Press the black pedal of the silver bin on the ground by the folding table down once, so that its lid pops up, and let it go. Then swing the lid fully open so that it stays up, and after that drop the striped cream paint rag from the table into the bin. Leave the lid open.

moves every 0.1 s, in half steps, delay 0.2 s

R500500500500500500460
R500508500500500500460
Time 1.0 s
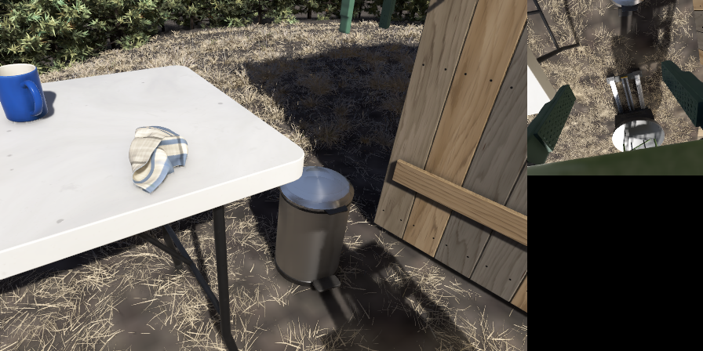C533 R556544463500600500585500553104e612452366

R502522500500500500460
R502546502502500502460
R505572503505502503460
R507594503505502503460
R509606502505502503460
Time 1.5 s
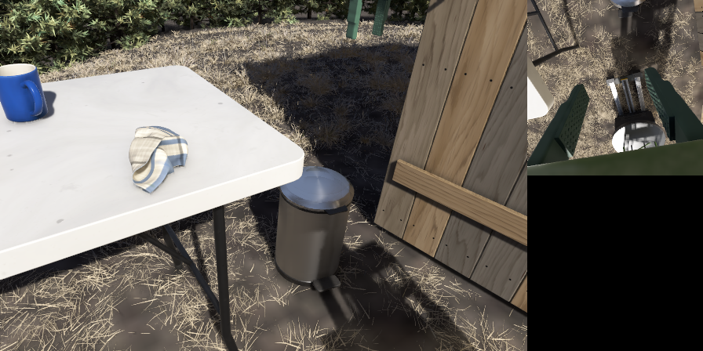C533 R556553463499600502585500553051e612453368

R509610504507502503463
R509608504507504505500
R509610502507504505500
R511610502509502504500
R509610504510502506500
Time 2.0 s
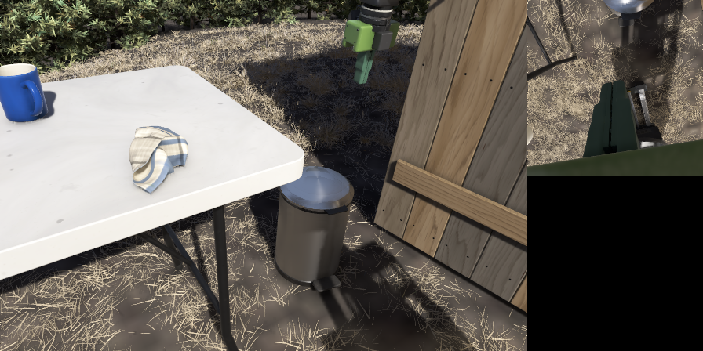C533 R559583464496600507586500551000e610459374

R509610504510504506500
R509610504510504506500
R509610502510502506500
R509610504510502506500
R509608504510504506500
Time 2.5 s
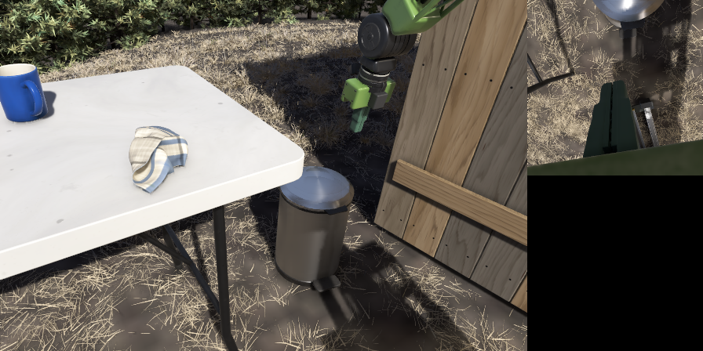C533 R561613465491598516587500548000e607470382

R510610506510504506500
R508610506512502506500
R508610506512502506500
R508608506510504506500
R510610508510504506500
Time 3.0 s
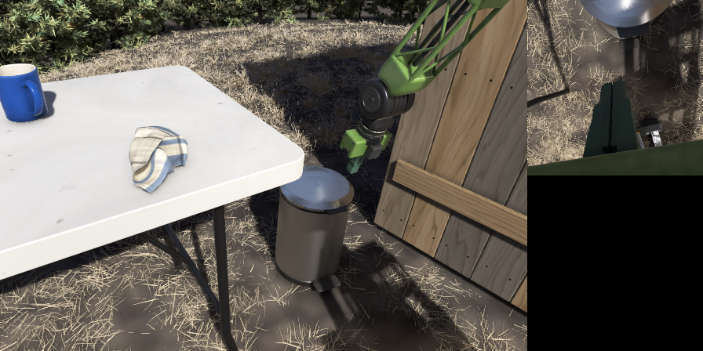C533 R563643467486596526589500546000e603487393

R508610508510504506500
R508608508510504506500
R508608508512502506500
R508610508512502506500
R509610510510504506500
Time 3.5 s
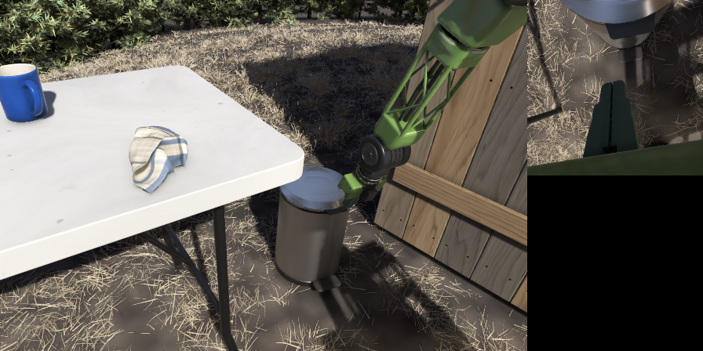C533 R566673469482592534590501543000e599509404

R509610510508504506500
R507608511509502504500
R505608511509502504500
R505608511507502505500
R507610513507502505500
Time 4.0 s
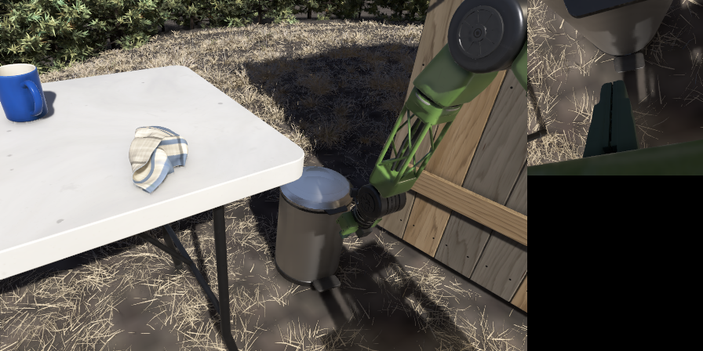C533 R567702472479588542591502541000e597537413

R505610511507502505500
R505610513507502503500
R504608516505502503500
R503604514
R501596514502502502500
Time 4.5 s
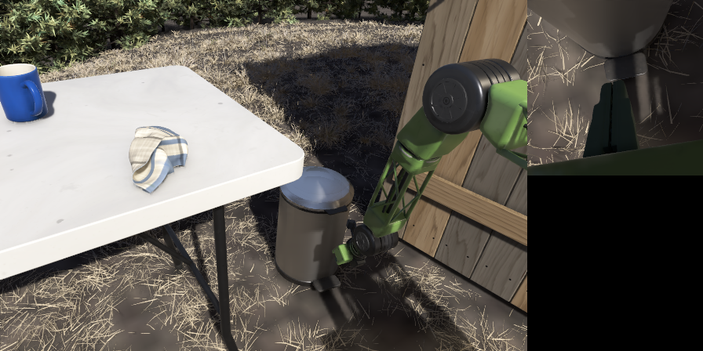C533 R569732476477585547592503539000e597567418

R499576513
R500550508
R499524506
hold
hold
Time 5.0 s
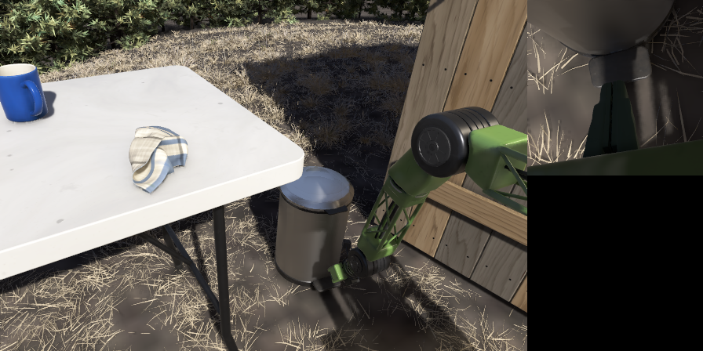C533 R569750478477585548592503539000e598585418

hold
R500502500
R497510507
R495520513
R491534525
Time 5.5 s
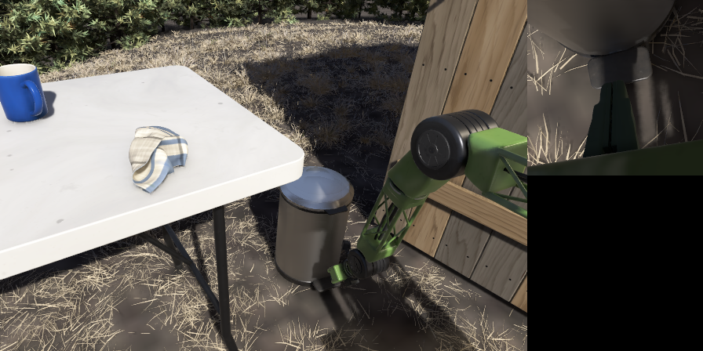C533 R568751479477585548592503539000e598587418

R487544532
R488548527
R492542520
R496534511
R498526502
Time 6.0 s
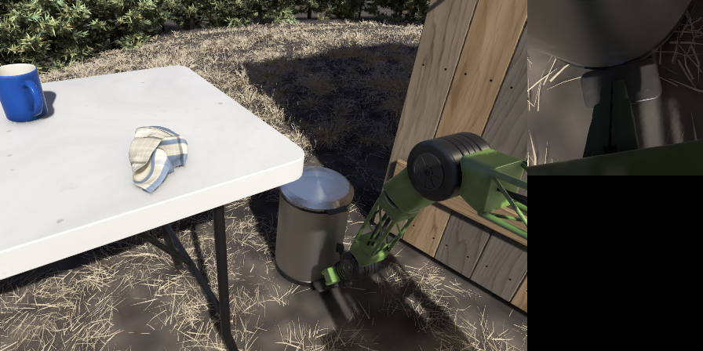C533 R566762486477585548592503539000e599601417

R500522500
R500530500
R500536500
R500538500
R500536500
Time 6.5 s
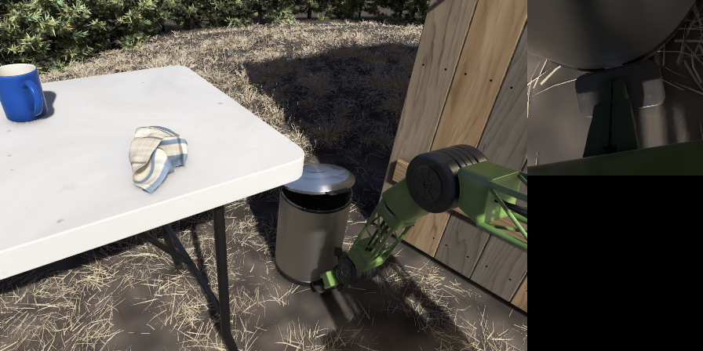C533 R566766486477585548592503539000e599606416

R500532500
R500524500
hold
hold
hold
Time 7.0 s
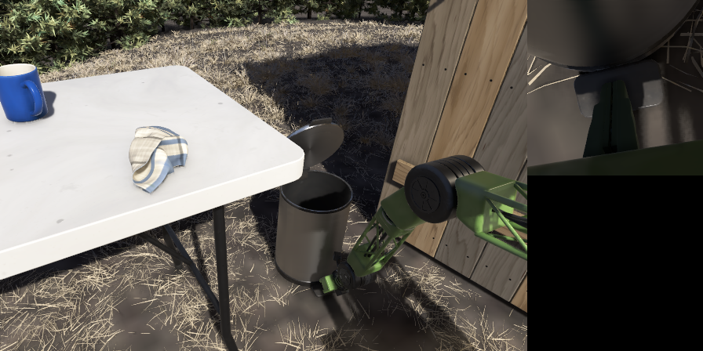C533 R566771486477585548592503539000e600611415

hold
R500498498
R500486498
R500470500
R500460502
R500448502502500502500
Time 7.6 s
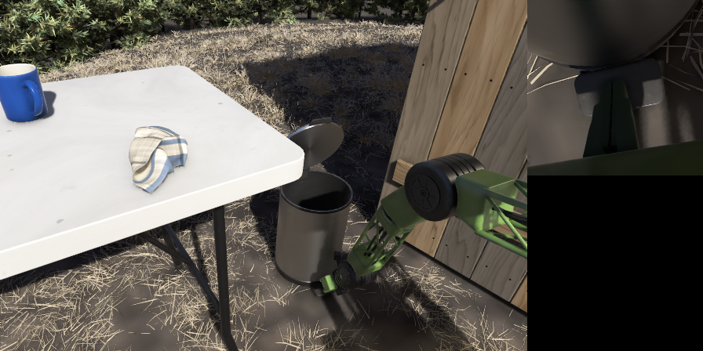C533 R566768486477585548592503539000e599607416

R500436500507500503500
R498410500515498505500
R498394500523498509500
R500384502527498510500
R500384502529498510500
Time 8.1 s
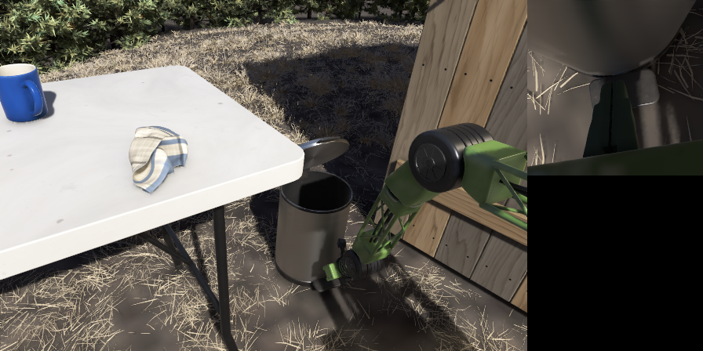C533 R565747486473578557592503540000e598588418

R500384502529496510500
R500384502529496510500
R497390507525498511500
R495398513520500508500
R494412518515500505500
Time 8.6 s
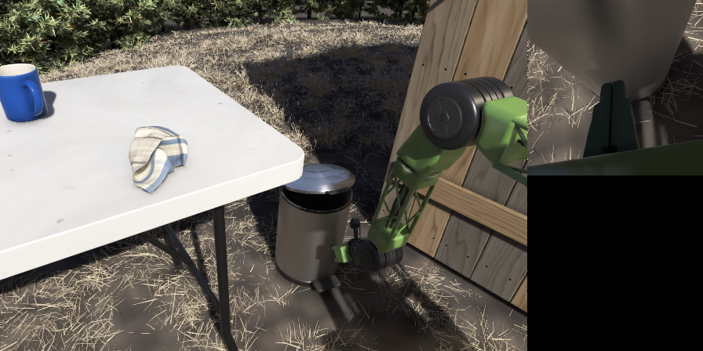C533 R565716487465558573591501543000e598566418

R491420516511498504500
R494434512507498503500
R498440509
R499450504
R498454502
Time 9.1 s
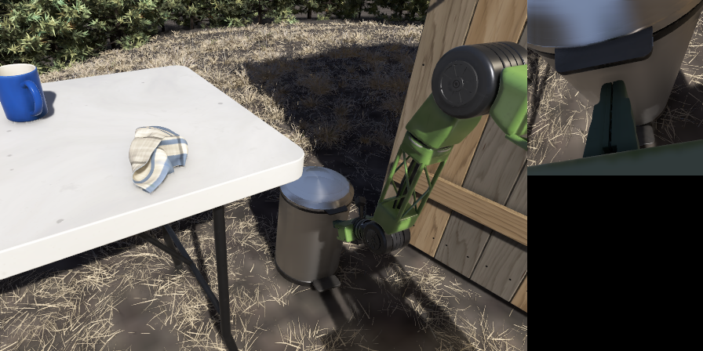C533 R564695490463551578590500543000e599550417

R497456505
R497450507
R495440515
R491432523
R488422527
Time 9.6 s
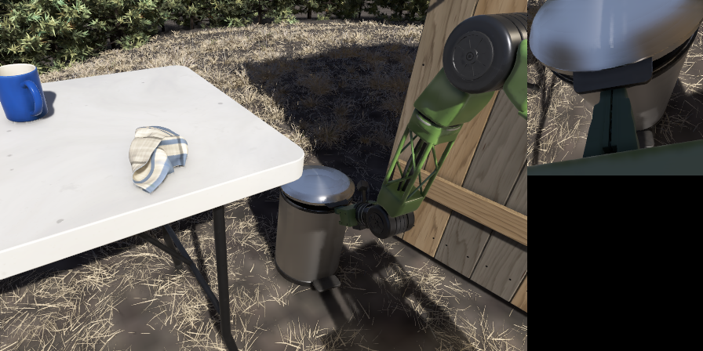C533 R563681492463551578590500543000e600538415

R488414529
R486410536
R483412543500502500500
R480416548
R478420554
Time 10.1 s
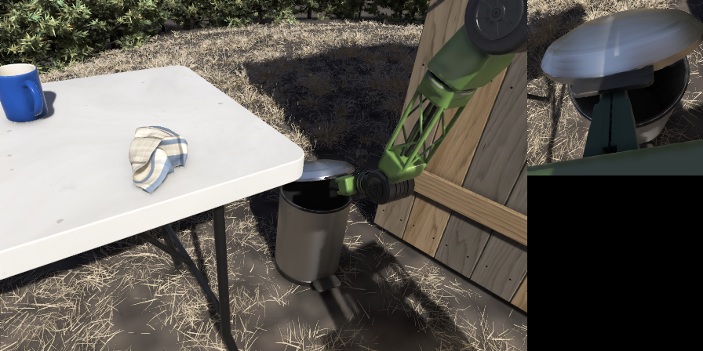C533 R560659501463551578590500543000e602520411

R477424561
R474430565
R471438572
R468444577
R469452579
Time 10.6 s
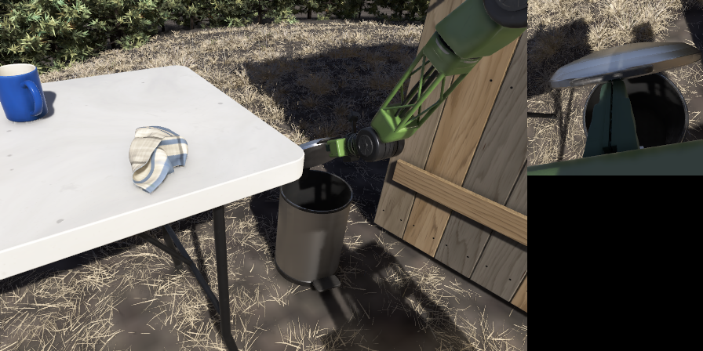C533 R553639518464551578591500542000e604513408

R469460579
R470472577
R471480570502502502500
R475486561
R477490552
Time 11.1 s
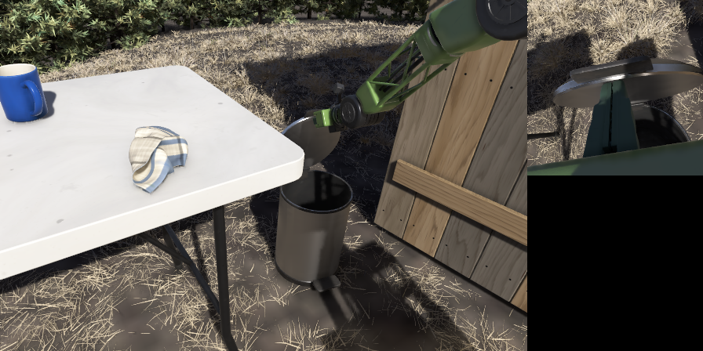C533 R545630539464551578591500542000e604520411

R482496547
R485498540
R487500532
R489498525
R495500513
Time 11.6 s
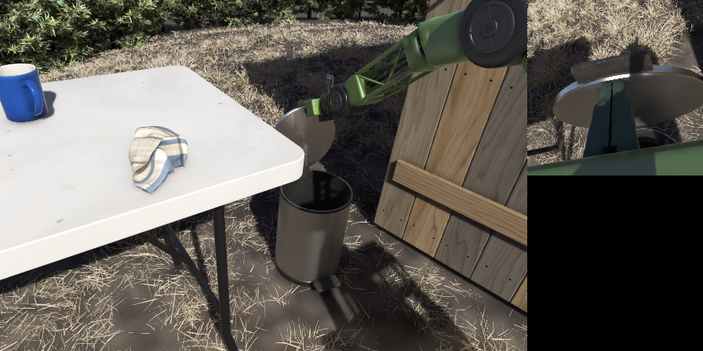C533 R540628551464550579591500542000e603531414

R499500504
hold
hold
hold
R502492489
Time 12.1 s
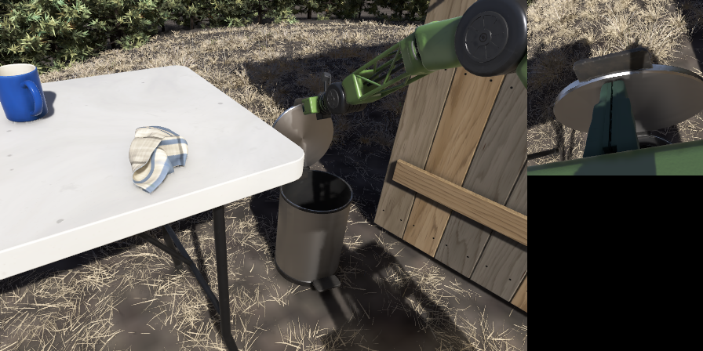C533 R539628552464550579591500542000e602533415

R505484476
R502464456496500501500
R498454437490500500540
R490436422480502502540
R486438419470506503540
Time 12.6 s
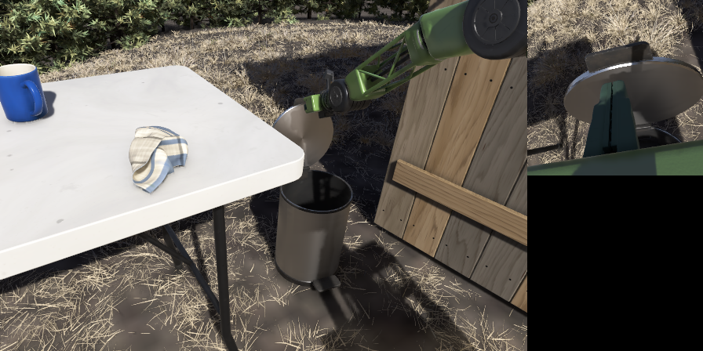C533 R539621543464552577591502542002e602520410

R484442428466508502540
R481450435466510502540
R482456438466512502540
R481452437465512500540
R481452437463514498534
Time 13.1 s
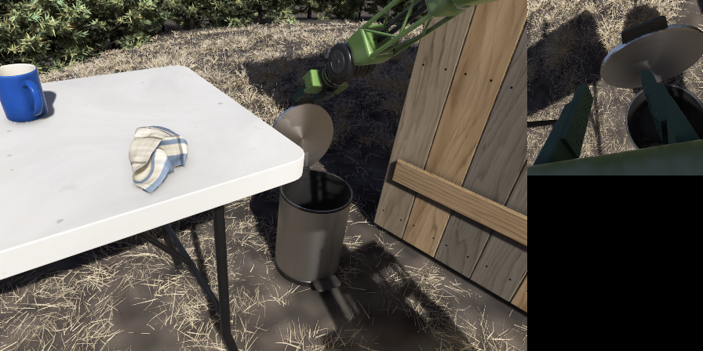C533 R535607524467571562594515532070e601498399

R479450437462514496500
R478452437464516496500
R478450439464516494500
R478452439463518492500
R478450437465518492500
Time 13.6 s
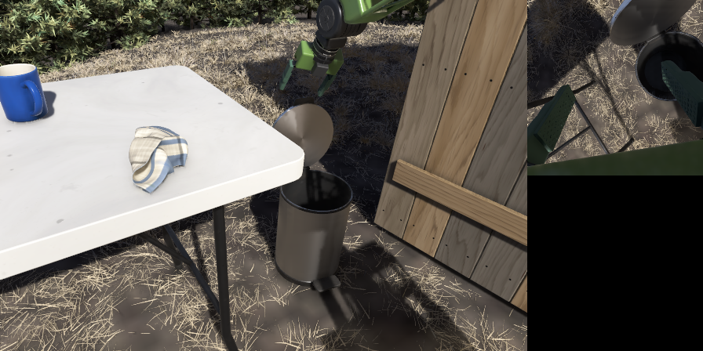C533 R530593507477589540597519513104e597489391

R475444434467518491500
R474442432467518489500
R469438429468518487500
R468432423470516484500
R470430423474514485500
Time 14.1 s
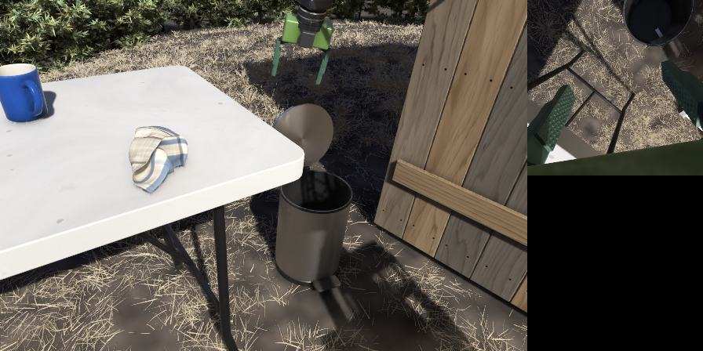C533 R523578489491599514599510491104e591488387

R471434429481510488500
R479448445488504492500
R486466464
R494484483
R498494492
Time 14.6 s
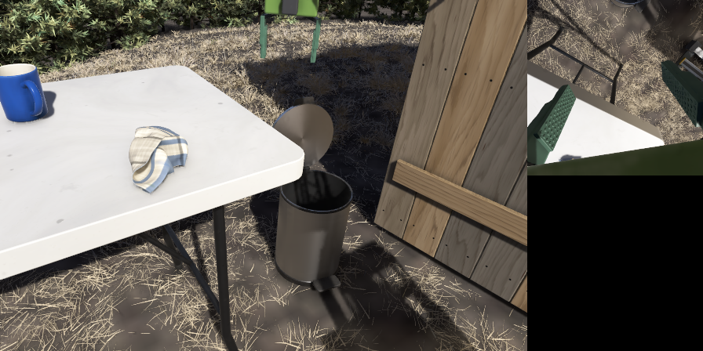C533 R517563473500600501599500483104e585485381

hold
hold
hold
B499500505
B496500518
B493500536
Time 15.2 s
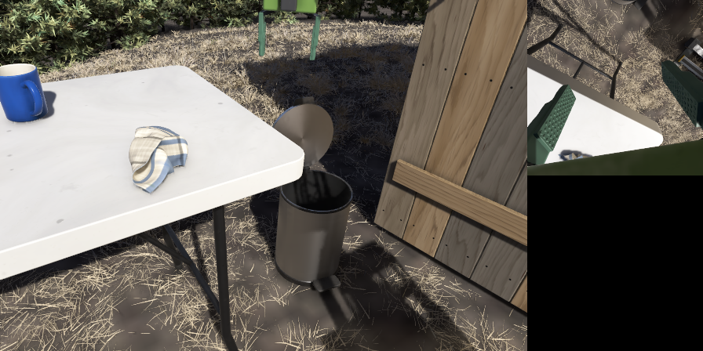C533 R517562472500600500599500483104e584484380

B490500551
B487500561
B486501566
B487502565
B489503558
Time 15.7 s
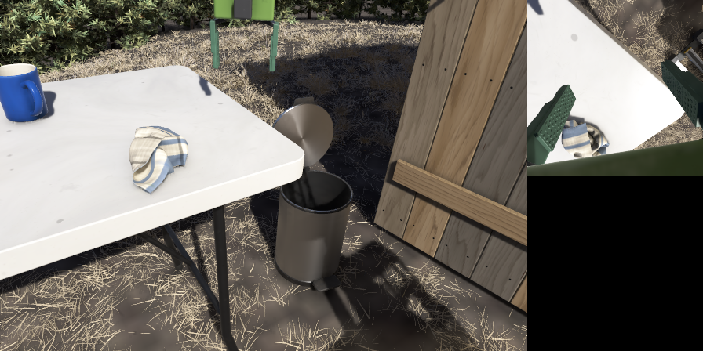C533 R484562437500600500600500500104e565484354

B491503546
B494501530
B497501513
hold
hold
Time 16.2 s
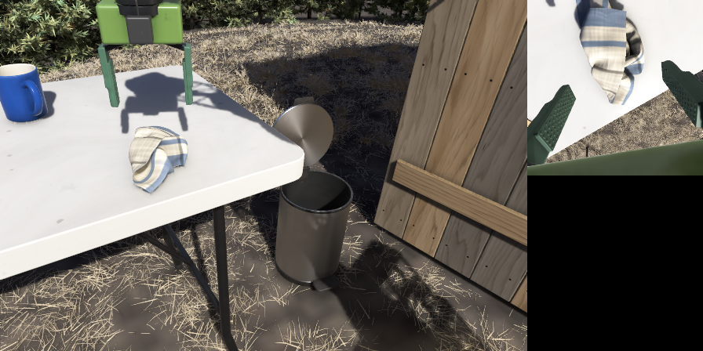C533 R457562396501600501599499517104e552484332

hold
hold
hold
hold
R502510498
R503522495
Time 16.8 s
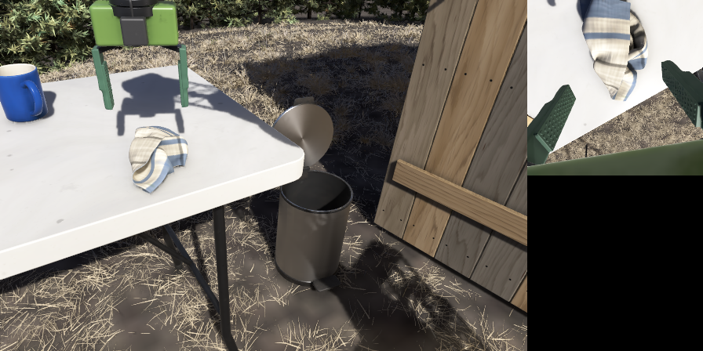C533 R457562396500600500599500517104e552484332

R505540493500498500500
R506556490
R506564490
R503560493
R502554498
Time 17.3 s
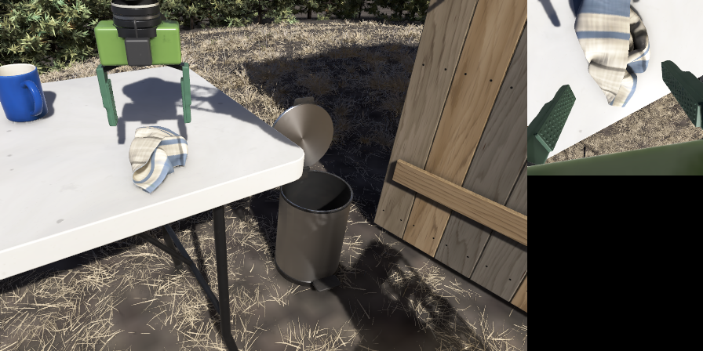C533 R458572394500600500598500518104e552484332

R500548498
R500538500
R500528500500500500460
R500516500500500500460
R500508500500500500460
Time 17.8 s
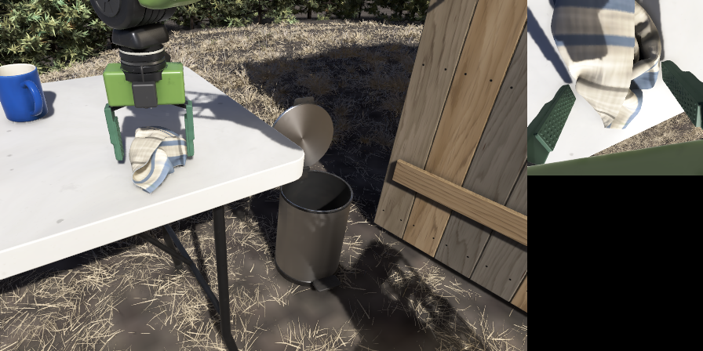C533 R458585394500600500598500518104e550487333

R500506500500500500460
R500508500500500500490
R500508500500500500490
R500508500500500500490
R500508500500500500490
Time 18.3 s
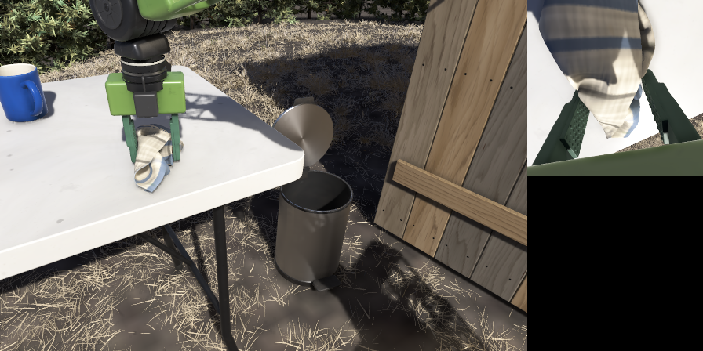C533 R458588394500600500598500518061e550488333

R500508500500500500490
R500506500500500502490
R500504500500500500490
R500502500500500500490
R500502500500500500490
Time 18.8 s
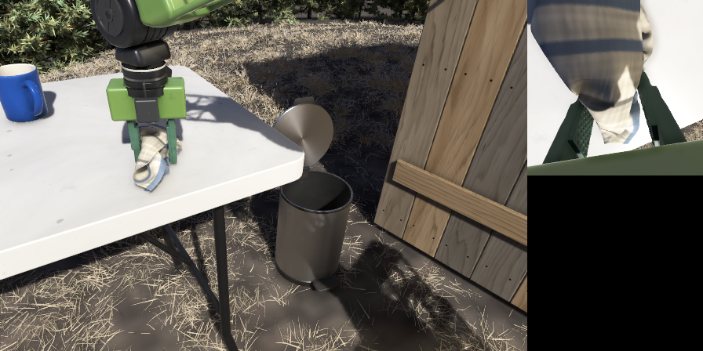C533 R459589394500600500598500518039e550489333

R500490500500500500490
R500478500500500500490
R500454500500500500490
R500436500500500500490
R500422500500500500493
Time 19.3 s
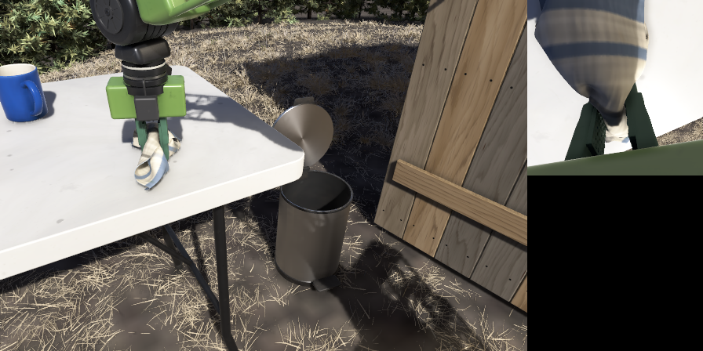C533 R458586394500600500598500518017e550487332

R500418500500500500495
R502420500
R500430500
R500450500
R500470500
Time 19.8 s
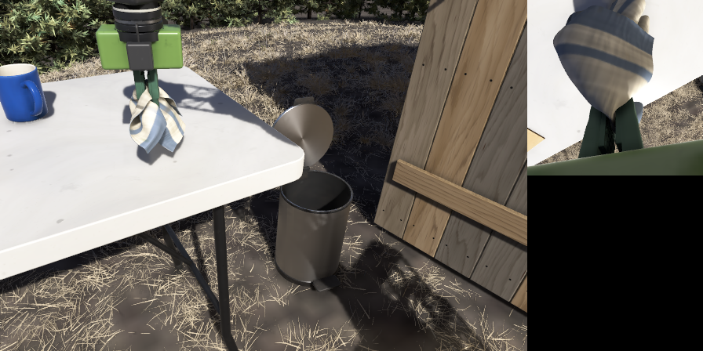C533 R459565394500600500598500518005e554481330

R500486500
hold
hold
R500500500
hold
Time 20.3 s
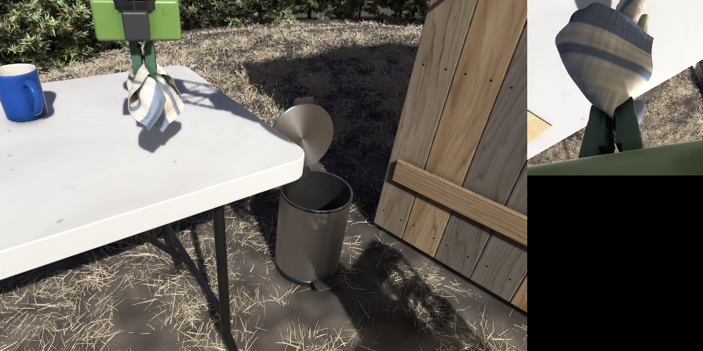C533 R459560394500600500598500518005e554480330

hold
hold
hold
B503499495
B511496482
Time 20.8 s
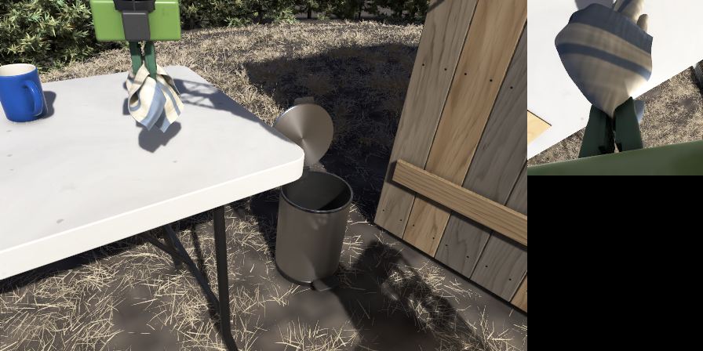C533 R459560394500600500598500518005e554480330

B523492465
B534489450
B541488440
B543489436
B541491439
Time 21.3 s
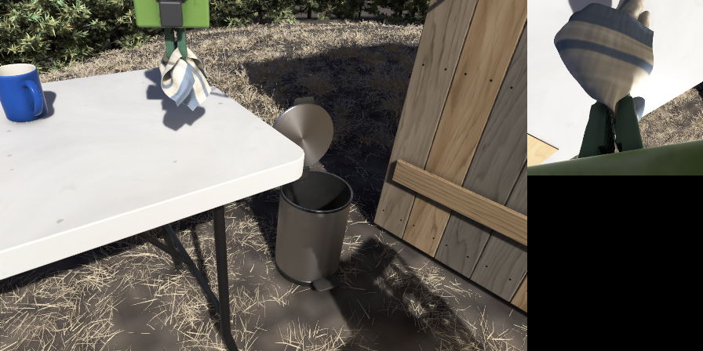C533 R472560429500600500600500506005e560480360

B535494449
B525497464
B512499482
hold
hold
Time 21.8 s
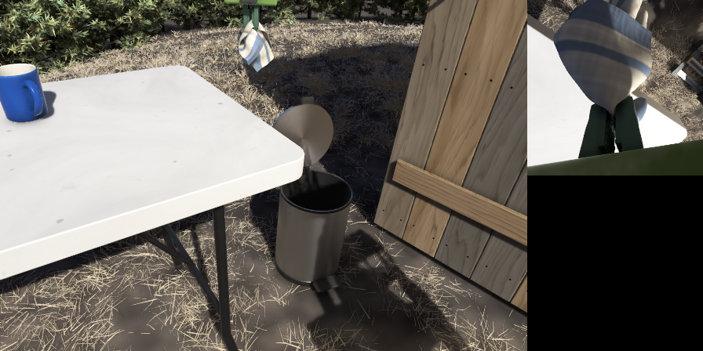C533 R498560481500600500599500488005e571480392

hold
hold
hold
hold
hold
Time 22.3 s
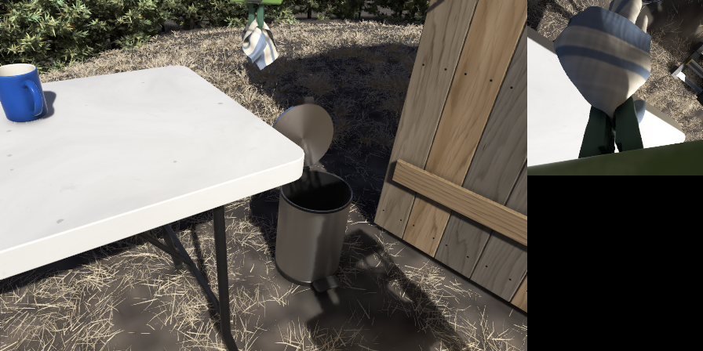C533 R499560480500600500599500488005e571480391

hold
hold
hold
hold
hold
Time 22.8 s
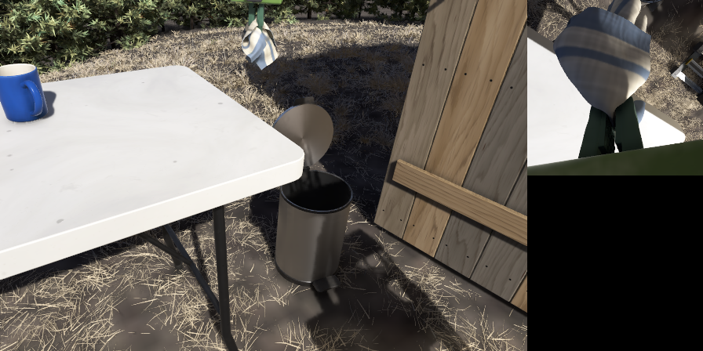C533 R499560480500600500599500488005e571480391

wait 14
R507508505
R517520512500502500500
R534538525500506500500
R548554532500508500500
R556570537500508500500
R558578538500508500500
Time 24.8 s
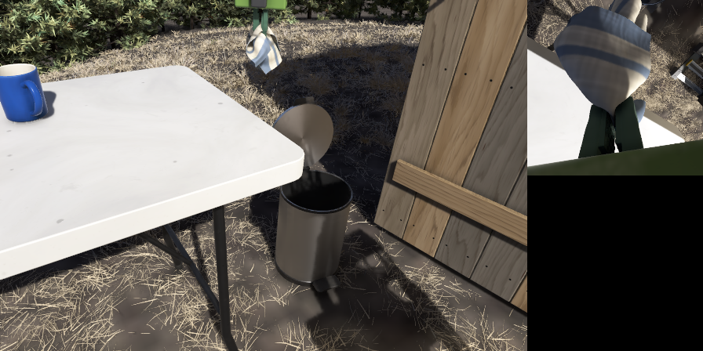C533 R504565484500600500599500485005e574481395

R560584538500508500500
R559584534500506500500
R557586532500506500500
R555590533500508500500
R552592531500508500500
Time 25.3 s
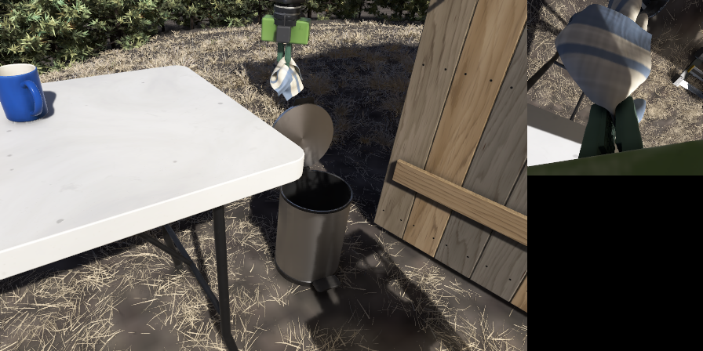C533 R520587494500600500598500478005e580487404

R549590528500506500500
R549592526502506500500
R547594528502506500500
R545594527500506500500
R545598527500506500500
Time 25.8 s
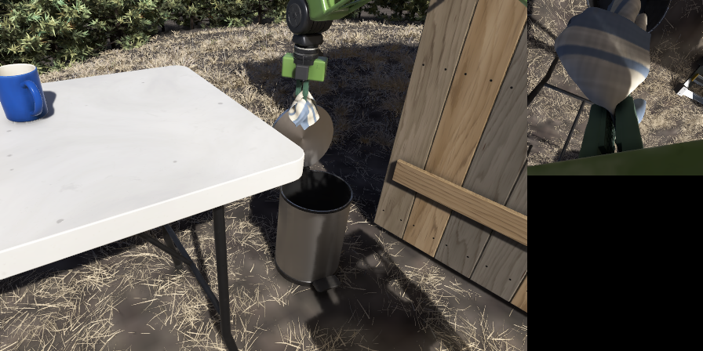C533 R533612502500600500596500472004e585498413

R545594527500506500500
R542594530500506500500
R540598532500506500500
R536598531502506500500
R531600530502504500500
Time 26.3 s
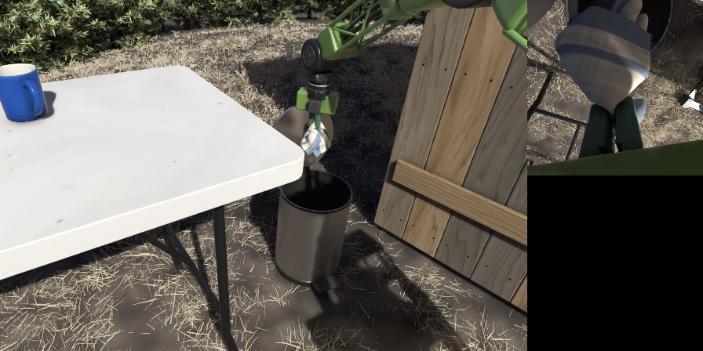C533 R545638509500600499594500467004e589515424

R525600529500504500500
R517600523500504500500
R512596516
R507586511
R504580509
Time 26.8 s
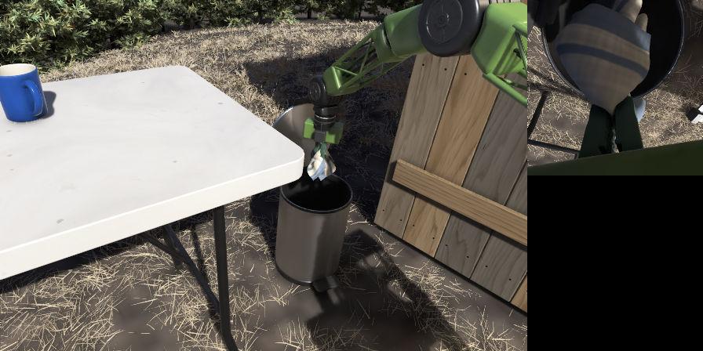C533 R552665516500600499593499464004e591536432

R503574505
R503570503
R500554502
R500536500
R500516500
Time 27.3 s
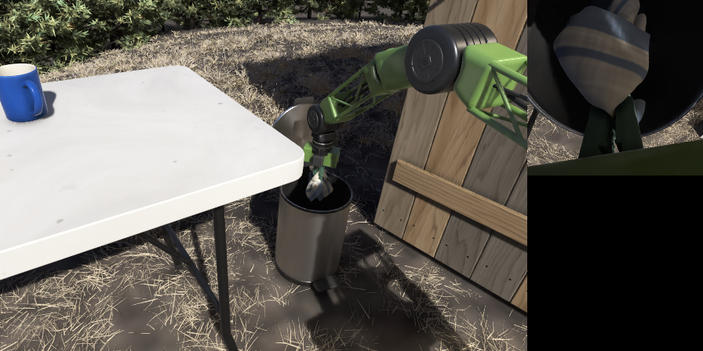C533 R553686518500600500593499464004e591553435

R500504500
hold
R500500500500502500500
hold
hold
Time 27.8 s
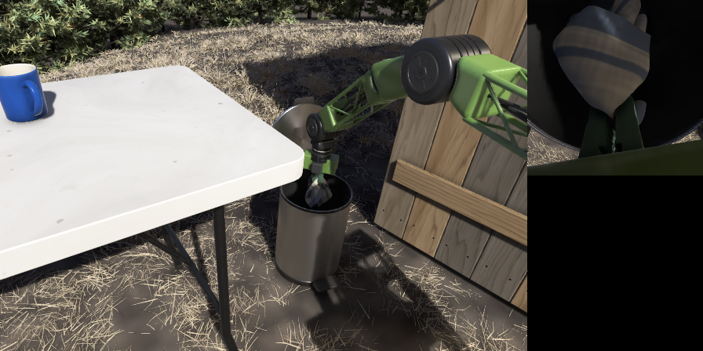C533 R553689518500600500593500463004e590555435

hold
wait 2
R500500500500500500540
R500500500500500500540
R500498500500500500540
R500498500500500500540
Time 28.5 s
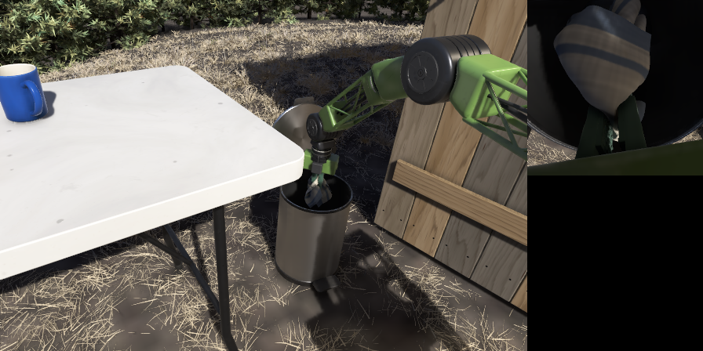C533 R553689518500600500593500463018e590555435

R500500500500500500540
R500502500500500500532
hold
hold
hold
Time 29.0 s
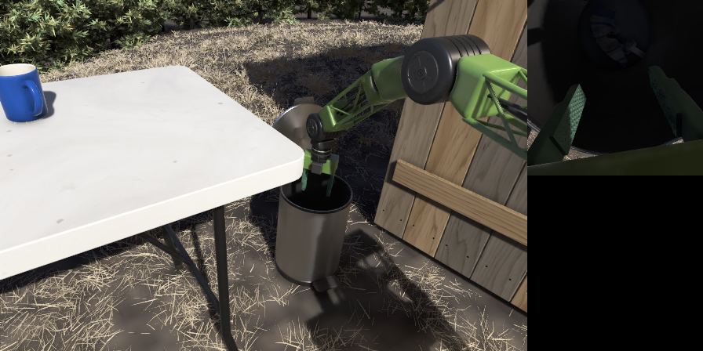C533 R553689518500600500593500463078e590555435

hold
R500498500
hold
R500496500
R500488500
R500474500
R500448500
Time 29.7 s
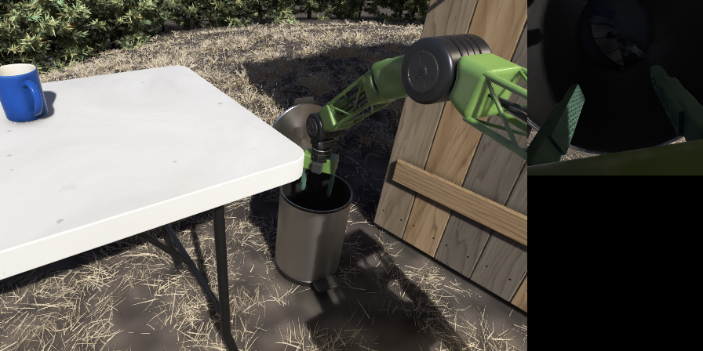C533 R553689518500600500593500463078e590553435

R502428498
R503412495
R504410491
R508406480
R513406466
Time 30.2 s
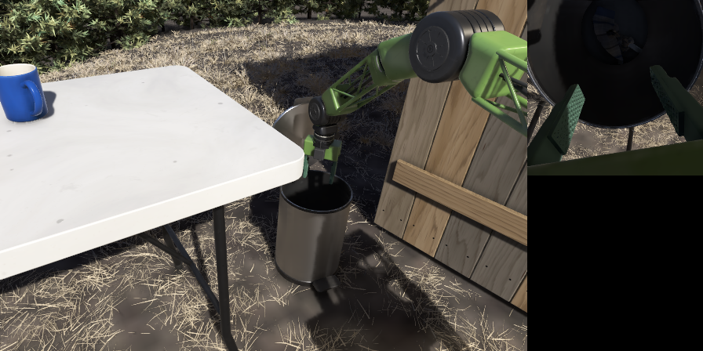C533 R553671518500600500593500463078e592537433

R518408455
R521414446
R521420446
R519428450
R514446464
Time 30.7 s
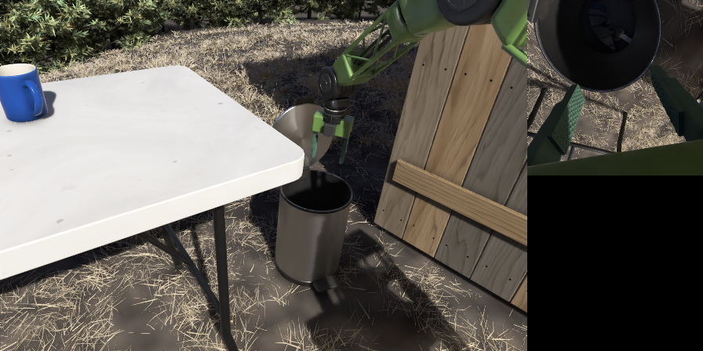C533 R558647507500600501593500463078e595508424

R509468477
R504488489
R502496498
hold
hold
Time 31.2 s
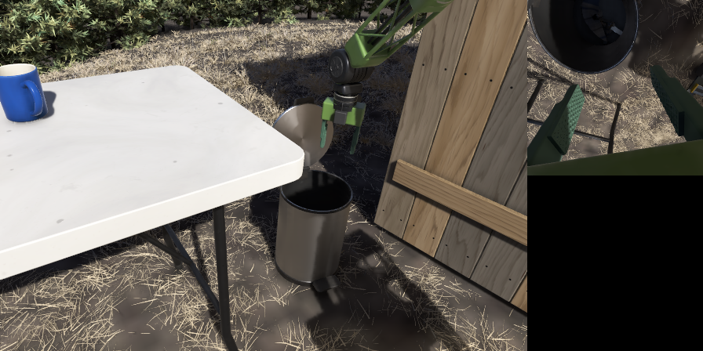C533 R561637500500600500593500463078e597498420

hold
hold
hold
hold
hold
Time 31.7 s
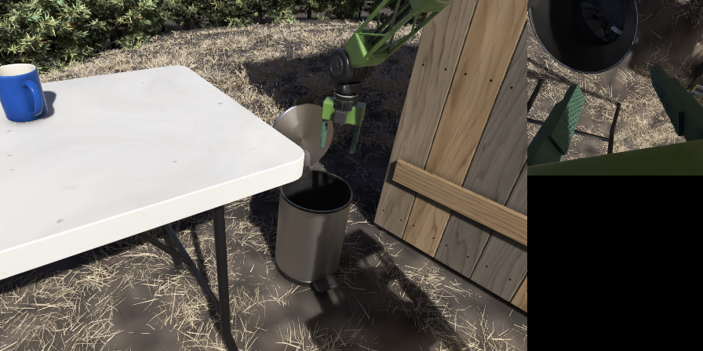C533 R561637500500600500593500463078e597498420

hold
hold
hold
hold
hold
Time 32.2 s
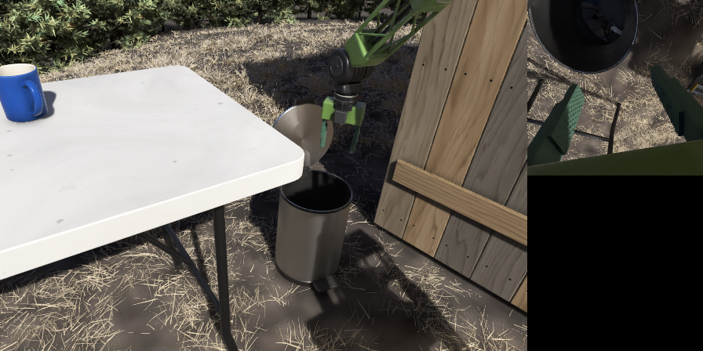C533 R561637500500600500593500463078e597498420

done
